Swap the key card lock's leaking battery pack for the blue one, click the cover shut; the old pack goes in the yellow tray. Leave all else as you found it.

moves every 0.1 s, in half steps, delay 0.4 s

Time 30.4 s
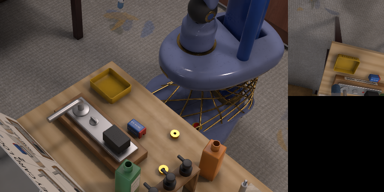C549 R500735563500600500548500412142t500418647i571541647m429541647e563700605

hold
B502503503
B507512510
B513524519
B519536527
B524545534
B527550539
B529553542
B529554542
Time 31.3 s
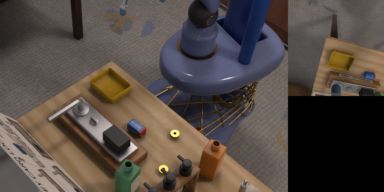C549 R503735548500600500553500415142t500418647i571541647m429541647e564700593

B527551539
B523544534
B519534527
B513523518
B507512509
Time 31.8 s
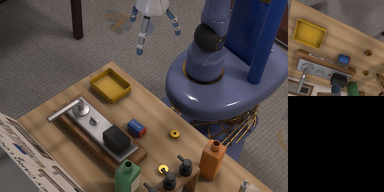C549 R515735506500600500565500424142t500418647i571541647m429541647e569700560

hold
hold
hold
hold
R490508490t500504500i496498500m504498500
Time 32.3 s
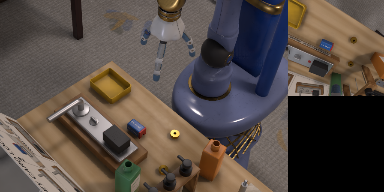C549 R522735490500600500569500428142t500418647i571541647m429541647e572700547

R479518475t500510500i492495500m509495500
R464530458t500512500i490494500m510494500
R454538446t500510500i491495500m509495500
R447544438t500507500i491495500m509495500
R445548436t500505500i491495500m509495500
R443548434t500505500i491495500m509495500
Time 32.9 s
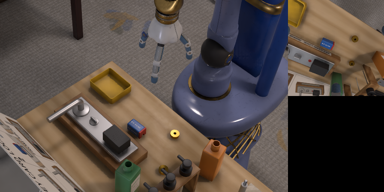C549 R519738487500600500569500428133t500426647i564537647m436537647e568701543

R443548434t500506500i491495500m509495500
R441550433t500507500i491495500m509495500
R443548436t500508500i490494500m510494500
R449546440t500508500i496498500m504498500
R456544450t500508500i496498500m504498500
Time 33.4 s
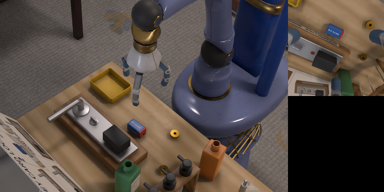C549 R504750470501600500569500428104t500437647i551529647m450529647e554705528

R471540467t500508500i497498500
R487532485t500499499i496497499m505497499
R496516496t500511498i482489496m518489496
Rt500501500i498499500m501499500
R500500500t500514499i490494498m510494498
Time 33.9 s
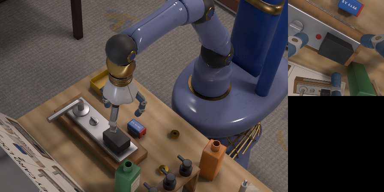C549 R491763454501600500569500428081t500449647i541524647m459524647e542714515

Rt500499500i509505501m491505501
Rt500498500
hold
hold
R498510494502500500500t500503500i497499500m503499500
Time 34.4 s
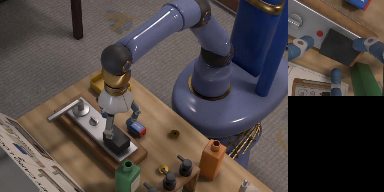C549 R490766453500600500569500428057t500460646i530517645m470517645e541714515

R499524488t500504500i495497500m505497500
R499536488t500514498i482490496m518490496
R498538492t500502500i497499500m503498500
R498532496i503502501m497502501
R500526500m491505502
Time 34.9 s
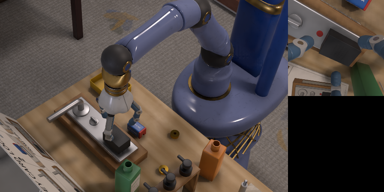C549 R489767452500600500569500428070t500457646i537521646m463522646e541715513

R500512500i504502501m495503501
Rm498501500
hold
R500500500
hold
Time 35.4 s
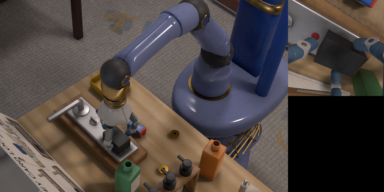C549 R489776451500600501569500428063t500460646i534520646m465520646e541716513

hold
hold
R500498498
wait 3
R500502502t500505500i495497500m505497500
R500504502t500511500i490494500m509495500
Rt500511500i489494500m510494500
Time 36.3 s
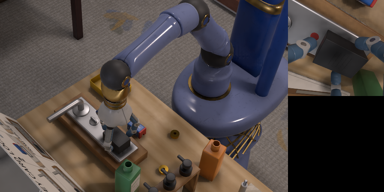C549 R489776451500600501569500428065t500460646i535520647m464520646e541716513

Rt500510500i494497500m510494500
Rt500508497i489494495m510494496
Rt500517492i477486488m522488489
Rt500525488i468481481m531483482
R500498500t500524489i469483483m530484484
R500488500
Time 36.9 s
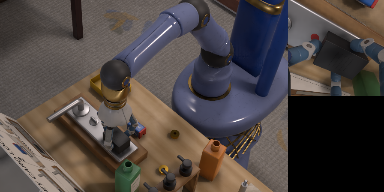C549 R489776451500600501569500428049t500468647i528516648m471516647e541716513

R502478500
R502466500
R500460498
R500460500
R500464500t500518492i469485483
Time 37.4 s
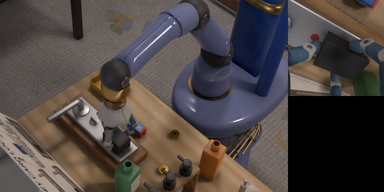C549 R489775451500600500569500428046t500470645i527515646m473515646e541716513

R500478500
hold
Ri469486483m531486484
hold
R500498502t500516493i471488485m528488486
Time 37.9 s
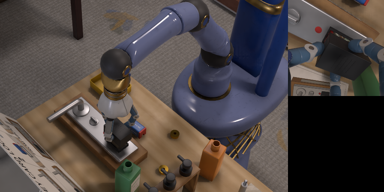C549 R489765451500600500569500428043t500473644i527514646m472514646e540716512

R504484508500504500500t500513495i475490488m525491489
R507474520500512500500t500510497i478492491m522492491
R518490549498522500500t500509497i480493491m520494492
R529514575500530500500t500508498i481494493m519495493
R536526592500540500500t500507498i482495493m518495494
R534530594500548500500t500506498m517496494
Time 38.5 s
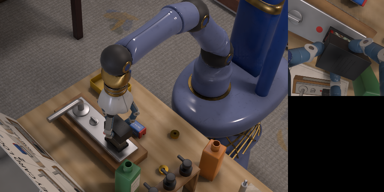C549 R490762453500600500566500425044t500473645i527514646m472515646e541715513

R534532594500550500500i482496494
R536532594502552498500t500505498i483496494m516496494
R538532594502550498500
R536534594502548498500
R532542583502542498500t500504499
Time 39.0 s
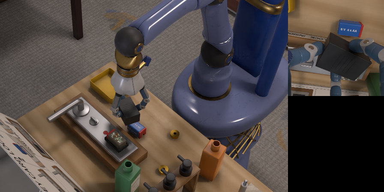C549 R499769476499600499534499406044t500472645i527515646m472515646e557704533

R525552565502534498500i483496494
R514552539502522500500
R505544516502512500500t500504499m517497495
R502532502
R500518500t500503499i483497494
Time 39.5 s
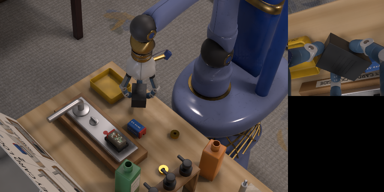C549 R508781498500600500493500400045t500472645i527515646m472515646e570701547

R500508500
hold
hold
Rt500502499i488497496m512497496
R500498500t500501500i496499499m504499499
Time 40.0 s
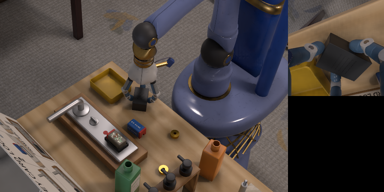C549 R508788500500600500487500401045t500472645i527515646m472516646e569701547

Rt500499500i500501500m499500500
Ri501501500m499501500
Rt500498500i501501500m499501500
Rt500497500i502501500m499501500
Rt500493500i505503500m496503500
Rt500491501i506504500m494504500
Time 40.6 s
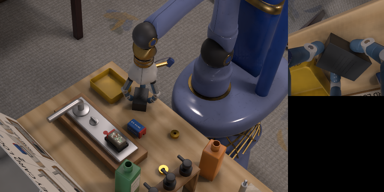C549 R508788500500600500487500401048t500471645i529516646m470516646e569701547

Rt500492501
Rt500495501m498502500
R500486500
R500466500
R495446488498492500500t500499500
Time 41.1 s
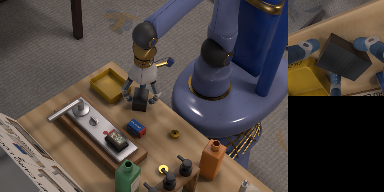C549 R508788500500600500487500401063t500462646i535520646m465520646e569701547

R487428471500480500500
R478434445500466500500
R467456419500454500500
R460474402500448498500
R460482396500444500500
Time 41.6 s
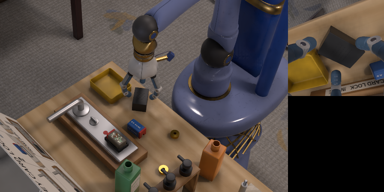C549 R507777497500600500494500400066t500459646i535520646m464521646e570701547

R460484396498444500500
R458484394498444500500
R460486400498450500500
R464488406498458502500
R471498427498470502500
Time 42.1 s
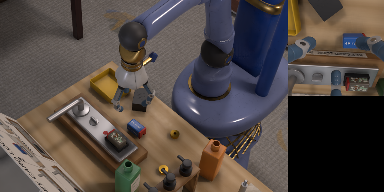C549 R498768473501600501540500409066t500459646i535520646m464521646e554705530

R482516455498482502500
R491520480
hold
R500502498500498500500
hold
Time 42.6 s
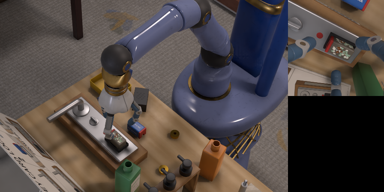C549 R489767452500600500568500427066t500459646i535520646m464521646e541716513

hold
R500510502t500506500i495497500m504497500
R500524500t500510500i491495500m509495500
R500532500t500503500i495498500m504497500
R500530500t500501500i499500500m500500501
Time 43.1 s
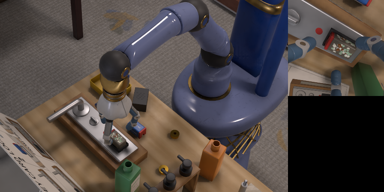C549 R489768451500600500569500428066t500459646i535520646m464521646e540716513

R500520502t500503500i498499500m503498500
Rt500505499i496497499m504498499
Rt500508498i490494497m510494497
Rt500501500i500500501m501500500
Rt500504499i496498499m504498499
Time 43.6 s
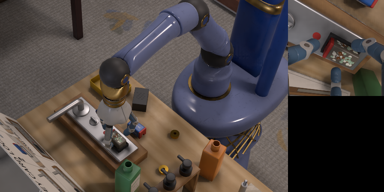C549 R489775451500600500569500428053t500466647i529517646m470517647e540716513

R500500500t500502501i499500502m501500502
R500502500t500508501i493496501m506496501
R500504500t500509501i492495501m508495501
Rt500501500i498499499m502499499
Rt500502498i494497496m505497497
Rt500505496i489494494m510495494
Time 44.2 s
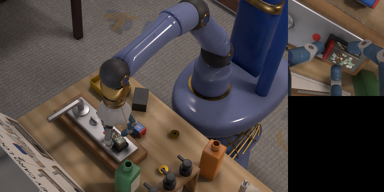C549 R489776451500600500569500428038t500473646i523513646m477514646e540716513

R500494500t500507496
R500484500
R500474500t500506498
R502466500t500505498
R500462500
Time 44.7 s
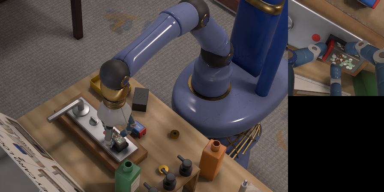C549 R489776451500600500569500428031t500477645i520511646m479511645e540716513

R500464500i489496495
R500476500
hold
R500498500
hold
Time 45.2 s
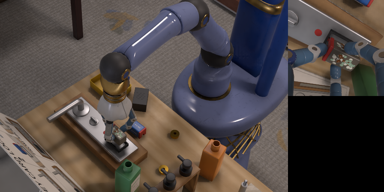C549 R489768451500600500569500428030t500477645i520511646m479511645e540716513

hold
R500488506
R497474514
R496476542
R493494576
R492508600
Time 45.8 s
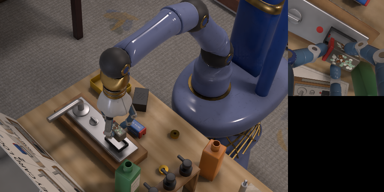C549 R489766451500600500569500428030t500477645i520511645m479511645e540716513

R490514606i490495496m511497496
R489516608
R489518610
R491516608
R489516608
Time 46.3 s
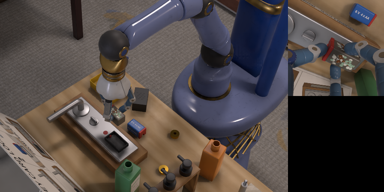C549 R487764468500600500569500428030t500477645i520511645m479511645e546708526

R490518604i489496496
R492518598500498498500
R495520574
R496526542502500500500
R497524516
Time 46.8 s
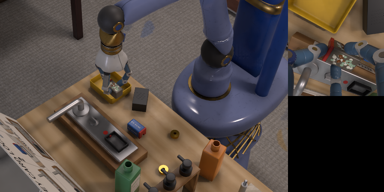C549 R484769498500600500569500428030t500478645i520511646m479512645e555703539

hold
hold
hold
R500502500
R500520498
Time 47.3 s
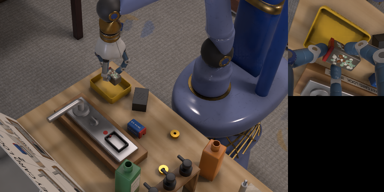C549 R483775511500600500570500429030t500478645i520511646m479512645e557702542

R500536496
R502544496
R502542498i489497495
R500532500
R500518500
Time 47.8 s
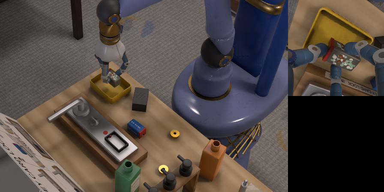C549 R483780511500600500570500429030t500478645i520511646m479512645e556702541

R500508500t500504499
hold
hold
Rt500503499i492497497m508497497
R500498500t500501499i497499499m503499499
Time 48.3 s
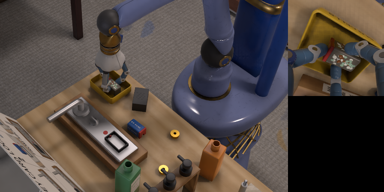C549 R483787510500600500570500429030t500478645i520511645m479512645e555703541

Rt500499500i501500500m499500500
Rt500499500i501501500m499501500
Rt500498500i501501500m499501500
Rt500497500i502501500m498501500
Rt500497500i502502500m498502500
Ri502502500
R500496500t500497500i503502500m497502500
R500474500t500491501i508505501m493504501
R504450496500496500500t500485501i512507501m488507501
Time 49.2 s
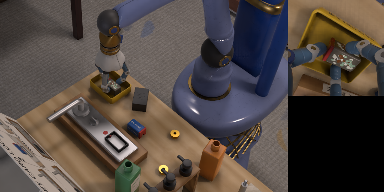C549 R483787510500600500570500429037t500474645i523512646m477513646e555703541

R519442475500480500500t500482501i515509501m485509501
R538448450500460500500t500482500i516509500m484510500
R555466428500438500500t500482500i516510500m483510500
R564486417500426498500t500482500i516510500m484509500
R566498411500420498500t500488500
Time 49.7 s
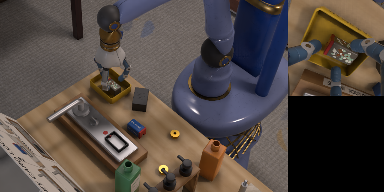C549 R484780510500600500572500431060t500461646i533519647m467519647e558702542

R566498411500418500500
R568498413498424500500
R564500417498434498500
R547514438498454498500
R528526465498476498500
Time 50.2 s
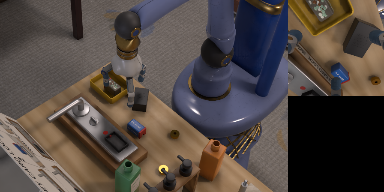C549 R500774489500600501599500487111t500436647i555532647m445532647e562702540

R513518487
R504506496500498500500
R500500500
hold
R500502498
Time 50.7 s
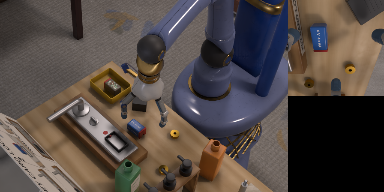C549 R512777473500600500595500531113t500435646i556533647m444532647e561702536

R510514488
R519526479498502500500
R517534483
R510534490
R504530496
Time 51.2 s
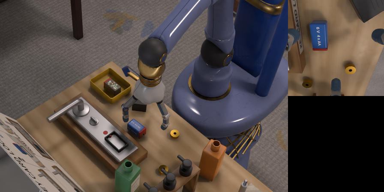C549 R513778472500600500595500531113t500435646i556533647m444532647e560702535

R502524498
R500514500500500500500
R500504500
hold
hold
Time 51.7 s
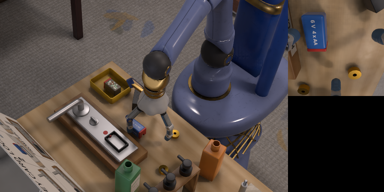C549 R516787469500600500595500530113t500435646i556533647m444532647e559703534

R498500500t500508500i497498500m504498500
R494500500t500513500i492495500m509495500
R490498500t500512500i491494500m510494500
R488498501i491494500m510494500
R488500501t500503500i491494500m510494500
R488500501t500503500i490494500m510494500
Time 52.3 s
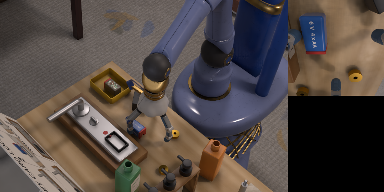C549 R515787469500600500595500530103t500442647i553531647m448530647e559703533

R486500499t500505500i490494500m510494500
R486500499t500508500i489494500m511494500
R488500499t500512500i489494500m510494500
R492498502t500512500i495497499m505497499
R494498502t500512500i495497500m503498500
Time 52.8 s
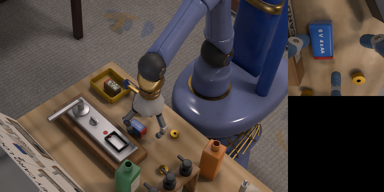C549 R512787469500600500595500530074t500451647i538522647m463521647e557704532

R498500500t500502500i494497499m506497499
Rt500505498i489494497m510494497
Rt500509497i485492495m514492495
Rt500507498i490494497m511494497
R498500500500504500500t500507499i491495497m510494497
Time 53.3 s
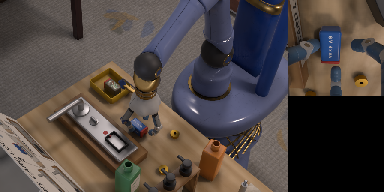C549 R510787469500600500595500530048t500467647i527516647m473515647e556704532

R494500498t500506498
R494500498502504500500t500508498i491495497m509495497
R494500498502506500500
Ri491494496
Rm508494496
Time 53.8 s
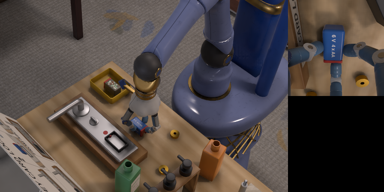C549 R509787469500600500596500528028t500472645i517510644m484509644e556704532

R498500500
R498498500
R500490500
R500480500500504500500
R500472500500518500500
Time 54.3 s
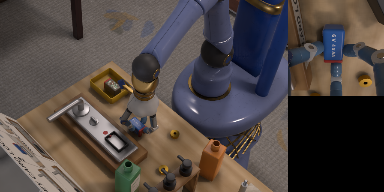C549 R509787468500600501597500526028t500472645i516510645m484509644e555704531

R498470498500536502500
R496466496500558502500
R490466492500576500500
R486470489500584500500
R487472487500586500500
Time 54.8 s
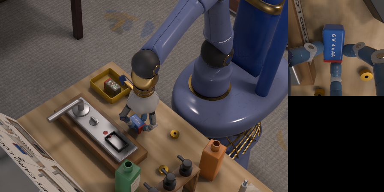C549 R508782468500600500599500512028t500472645i516510645m484509644e556704531

R485476487500588500500
R481482485500590500500
R481486483500588500500i492493496
R483488483500588500500
R481488483500588502500
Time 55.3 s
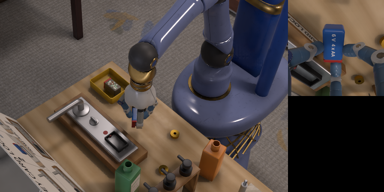C549 R505774465500600500580500440028t500472645i516510645m484509644e555705529

R481490483500588502500
R481490483500588500500
R481488483500588500500
R481488483500588502500
R479488481500590502500
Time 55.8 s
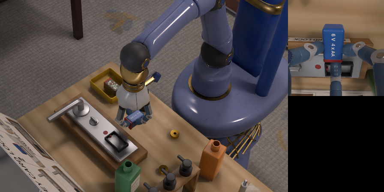C549 R500771461500600500510500401028t500472646i517509645m485509644e551707523

R477488481498588502500
R475488479498588502500
R477488479500582500500
R475494479500574500500
R481506485500554502500
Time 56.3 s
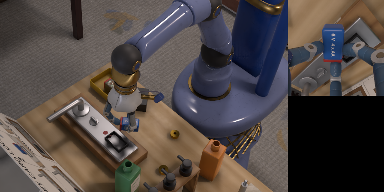C549 R494768456500600500433500426028t500472646i517509645m485508644e548711516

R490514492500532502500
R496512496498514500500
hold
hold
hold
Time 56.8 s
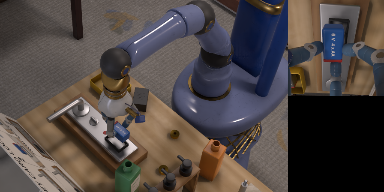C549 R489768451500600501403500475028t500472646i517509645m485508644e544716509

R496502502497494514500
R492506502497490524500
R496506502497492526500
R502508500495496522500
R504506502495498514500
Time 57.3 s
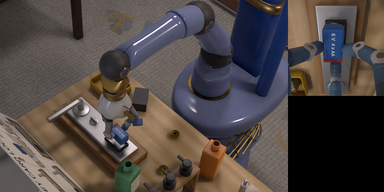C549 R488769451497600499403497475028t500472646i517509645m485508644e545715510

R502506502t500508497i492493495m506494496
R504506500
R510502500
R508504500502500496500
R500508500502500492500
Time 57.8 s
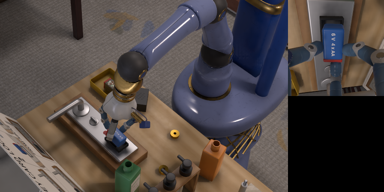C549 R487771451481598496406481471027t500471646i517509645m485508644e552710515

R492514498505500484500t500509497i493493496m507496497e479520473
R488514497505502478500
R490514498505502478500
R494510502503500484500
hold
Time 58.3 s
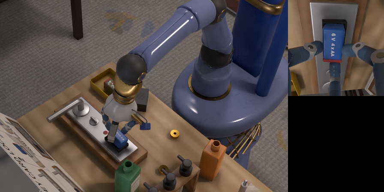C549 R488773451487599498405487471027t500471646i516509644m484507644e550712513

R498502500500500498500
hold
R500500500
Rt500507498i494495497m505497498
Rt500502499i498498499m502499499
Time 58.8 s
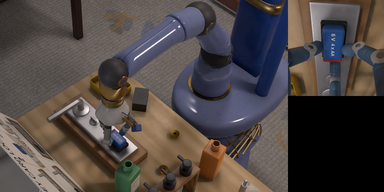C549 R487775451499600500404499471027t500471646i517508644m484508644e545716509

Rt500499500i501500500m499500500
Rt500499500i501500500m499500500
Rt500498500i502501500m498501500
Rt500498500i502501500m498501500
Rt500494500i507504500m493504500
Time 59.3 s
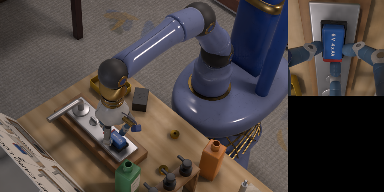C549 R487775451499600500404499472030t500470646i518509645m484508645e544716509

R500498500t500488500i514508501m485510501
Rt500489501i514509502m484510502
Rt500494500i511507501
Rt500500501m494504501
R500496500t500499500i505503500m495503500
R500480500t500498500i504503500m495503500
R502464506500504500500
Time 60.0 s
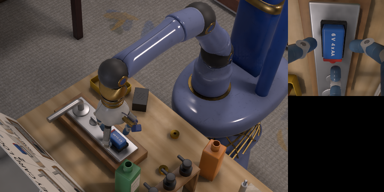C549 R487775451499600500404499472061t500457646i532518646m468518646e545716509

R513456527500516500500
R524460551500528498500
R535476576500542498500
R540496590500552500500
R544506594500558500500
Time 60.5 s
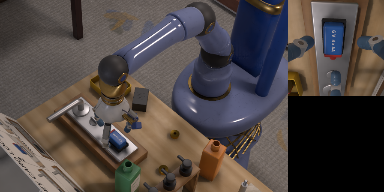C549 R487770452499600500403499474073t500455646i538522646m461522647e546715510

R544506596500560498500
R544506596500560498500
R544508592500558500500
R539520580502548500500
R529532565502538498500
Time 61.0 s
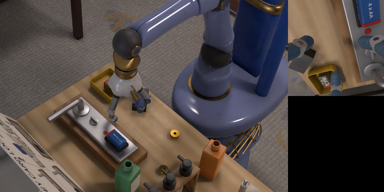C549 R498767474499600500402499518074t500455646i538523646m461522647e559704531

R516536539502522498500
R505532516502510500500
R502518502
R500506500
hold
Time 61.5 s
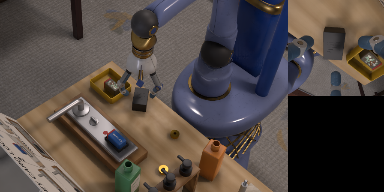C549 R507773495500600499419500559074t500455646i538523646m461522647e569701548

hold
R502510506t500503500i498498500m503499500
R501524512500500498500t500502500i497498500
R501536512t500506499i492495499m508496498
R502542510t500500501i500500501m501500500
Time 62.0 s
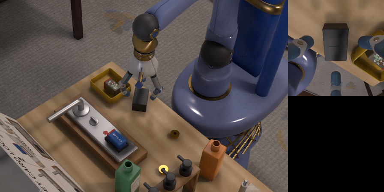C549 R508777496499600500420499561074t500455646i538523646m461522647e568701548

R502536506t500505500i495497500m505497500
R500526502t500500501i502501501m499501501
R500514500
Ri502501500m498501500
hold
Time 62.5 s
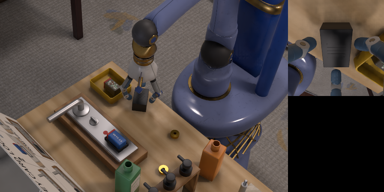C549 R508786498500600500420500561064t500459647i534520647m466520646e568701547

hold
R500502502t500506500i495497500m505497500
Rt500512500i490494500m510494500
Rt500513500i490494500m510494500
R500500500t500506500i491495500m509495500
Rt500504498i496497498m504498498
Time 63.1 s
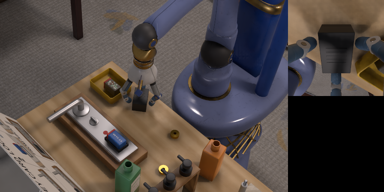C549 R508787498500600500420500561065t500460647i535520647m465520646e568701547

R500500500t500508496i490494495m509494496
R500492500t500513495i484491493m515491493
R500480500t500513495i484490494
R500468500
R500460500
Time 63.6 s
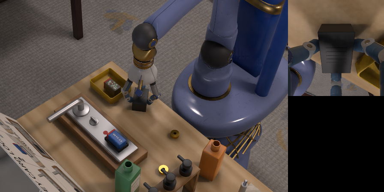C549 R508788498500600500420500561049t500468647i529517647m472517647e568701547

R500458500t500512496
R500464500
R500480500
R500494500500500500500
hold
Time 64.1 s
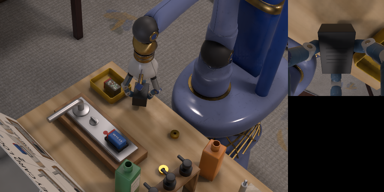C549 R508779499500600500420500561048t500469646i528517646m473516646e569701549

hold
R498484494500496500500
R495468486500488500500
R486468461500478500500
R475474437500468500500
R467480419500460500500
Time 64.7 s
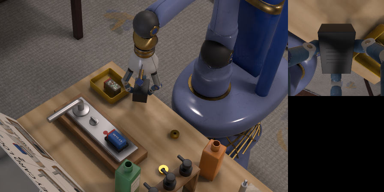C549 R508775498500600500420500560048t500469646i528517646m473516646e569701549

R466482412500452500500
R464484410500448500500
R464484410498446500500
R464484408498446500500
R464484410498450500500
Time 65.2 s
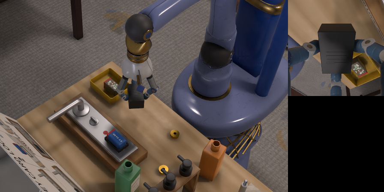C549 R501768481500600501405500531048t500469646i528517646m473516646e562702535

R468488417498458502500i485489494m514493495
R471494427498468502500
R480506453500480500500
R489518478500490500500
R496514492
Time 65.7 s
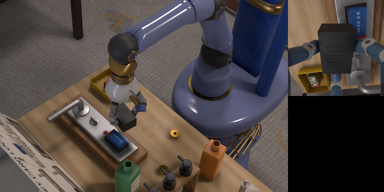C549 R492764457500600500401501485048t500469646i528517646m473516646e549712514

hold
hold
hold
R502506504498500506500
R504514504496502510500
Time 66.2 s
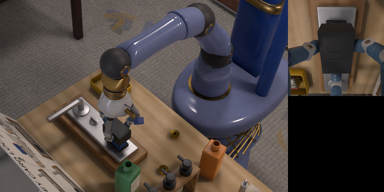C549 R489766450500600500403500476047t500469646i528516646m473516646e544717508

R506516504495502512500
R506518502497500514500
R508516502497498516500
R508514500497498514500
R506510500
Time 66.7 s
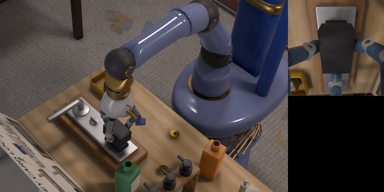C549 R490769451495600498403494477047t500469646i528516646m473516646e548714511

R500508500
R494506500
R490504500
R490506500500500494500
R492510500503502488500
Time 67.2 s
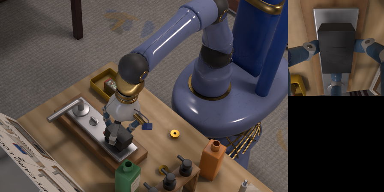C549 R491772451486599497404485476047t500469646i528516646m474516646e553711514

R492512500503502482500
R496510500505500480500
R498506500503500486500
hold
hold
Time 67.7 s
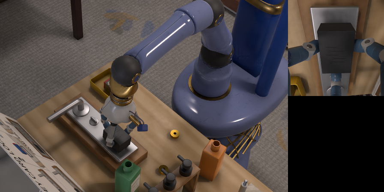C549 R489774451494600498403494477047t500469646i528516646m474516646e548713511

Ri485488494m512493496
Rt500515495i482486492m515491494
R500504500t500523491i472481485m525485488
R500510500t500526489i469480482m528483485
R500512500
R500512500i469480482
R500516498
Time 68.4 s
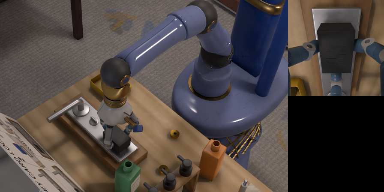C549 R489775451500600499403500477047t500469646i529516646m474516646e546715509

R500520498
hold
R500518498i469482483m528483484
hold
hold
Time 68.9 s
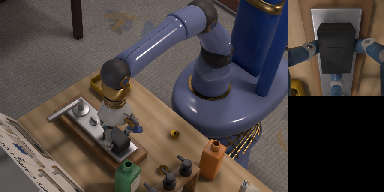C549 R489777451500600499403499477045t500470646i528516646m475515645e546715510

R500512498
R500504498
R500500498
R500496498
R500494498
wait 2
R500496498t500514496i483490494m515491494
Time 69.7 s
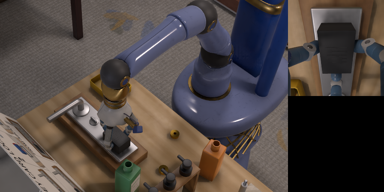C549 R489776451500600499403500476045t500470646i527516646m475515645e546716509

R500498498t500501500i499500500m501500500
Rt500499500i501500500m499500500
Rt500499500i501501500m499501500
Rt500499499i501501499m499501499
Rt500498499i502501499m499501499
Rt500491500i507504500m492505500
Rt500487500i509505501m489506501
Rt500490500m491505501
Rt500496500
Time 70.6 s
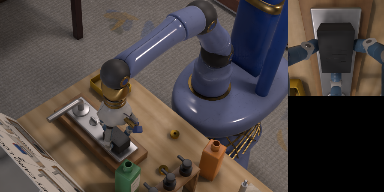C549 R489776451500600499403500476052t500466646i530518646m472517645e545716509

R500490502
R500472502t500501500
R502448504
R508424508
R519414521
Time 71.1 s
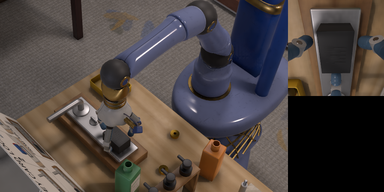C549 R489775451500600499403500477074t500454646i538523647m462522646e546716509

R534418541
R548430556
R551440560
R546452552
R534464539
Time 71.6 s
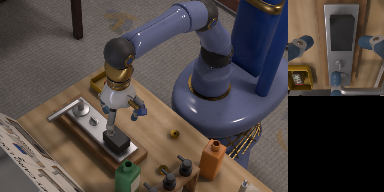C549 R493757456499600499403499477074t500455646i539523647m462523646e548712514

R521480523
R510492510
hold
hold
hold
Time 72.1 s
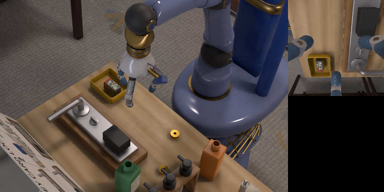C549 R503745468499600499403499477074t500455646i539523647m462523646e557705525

hold
hold
hold
hold
hold
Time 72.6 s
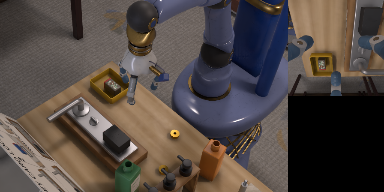C549 R504745468500600499403500477074t500455646i539523647m462523646e557705525

hold
hold
hold
hold
hold
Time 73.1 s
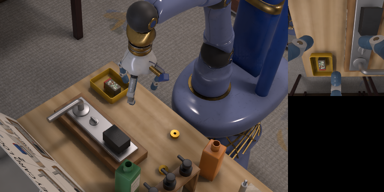C549 R504745468500600499403500477074t500455646i539523647m462523646e557705525

done
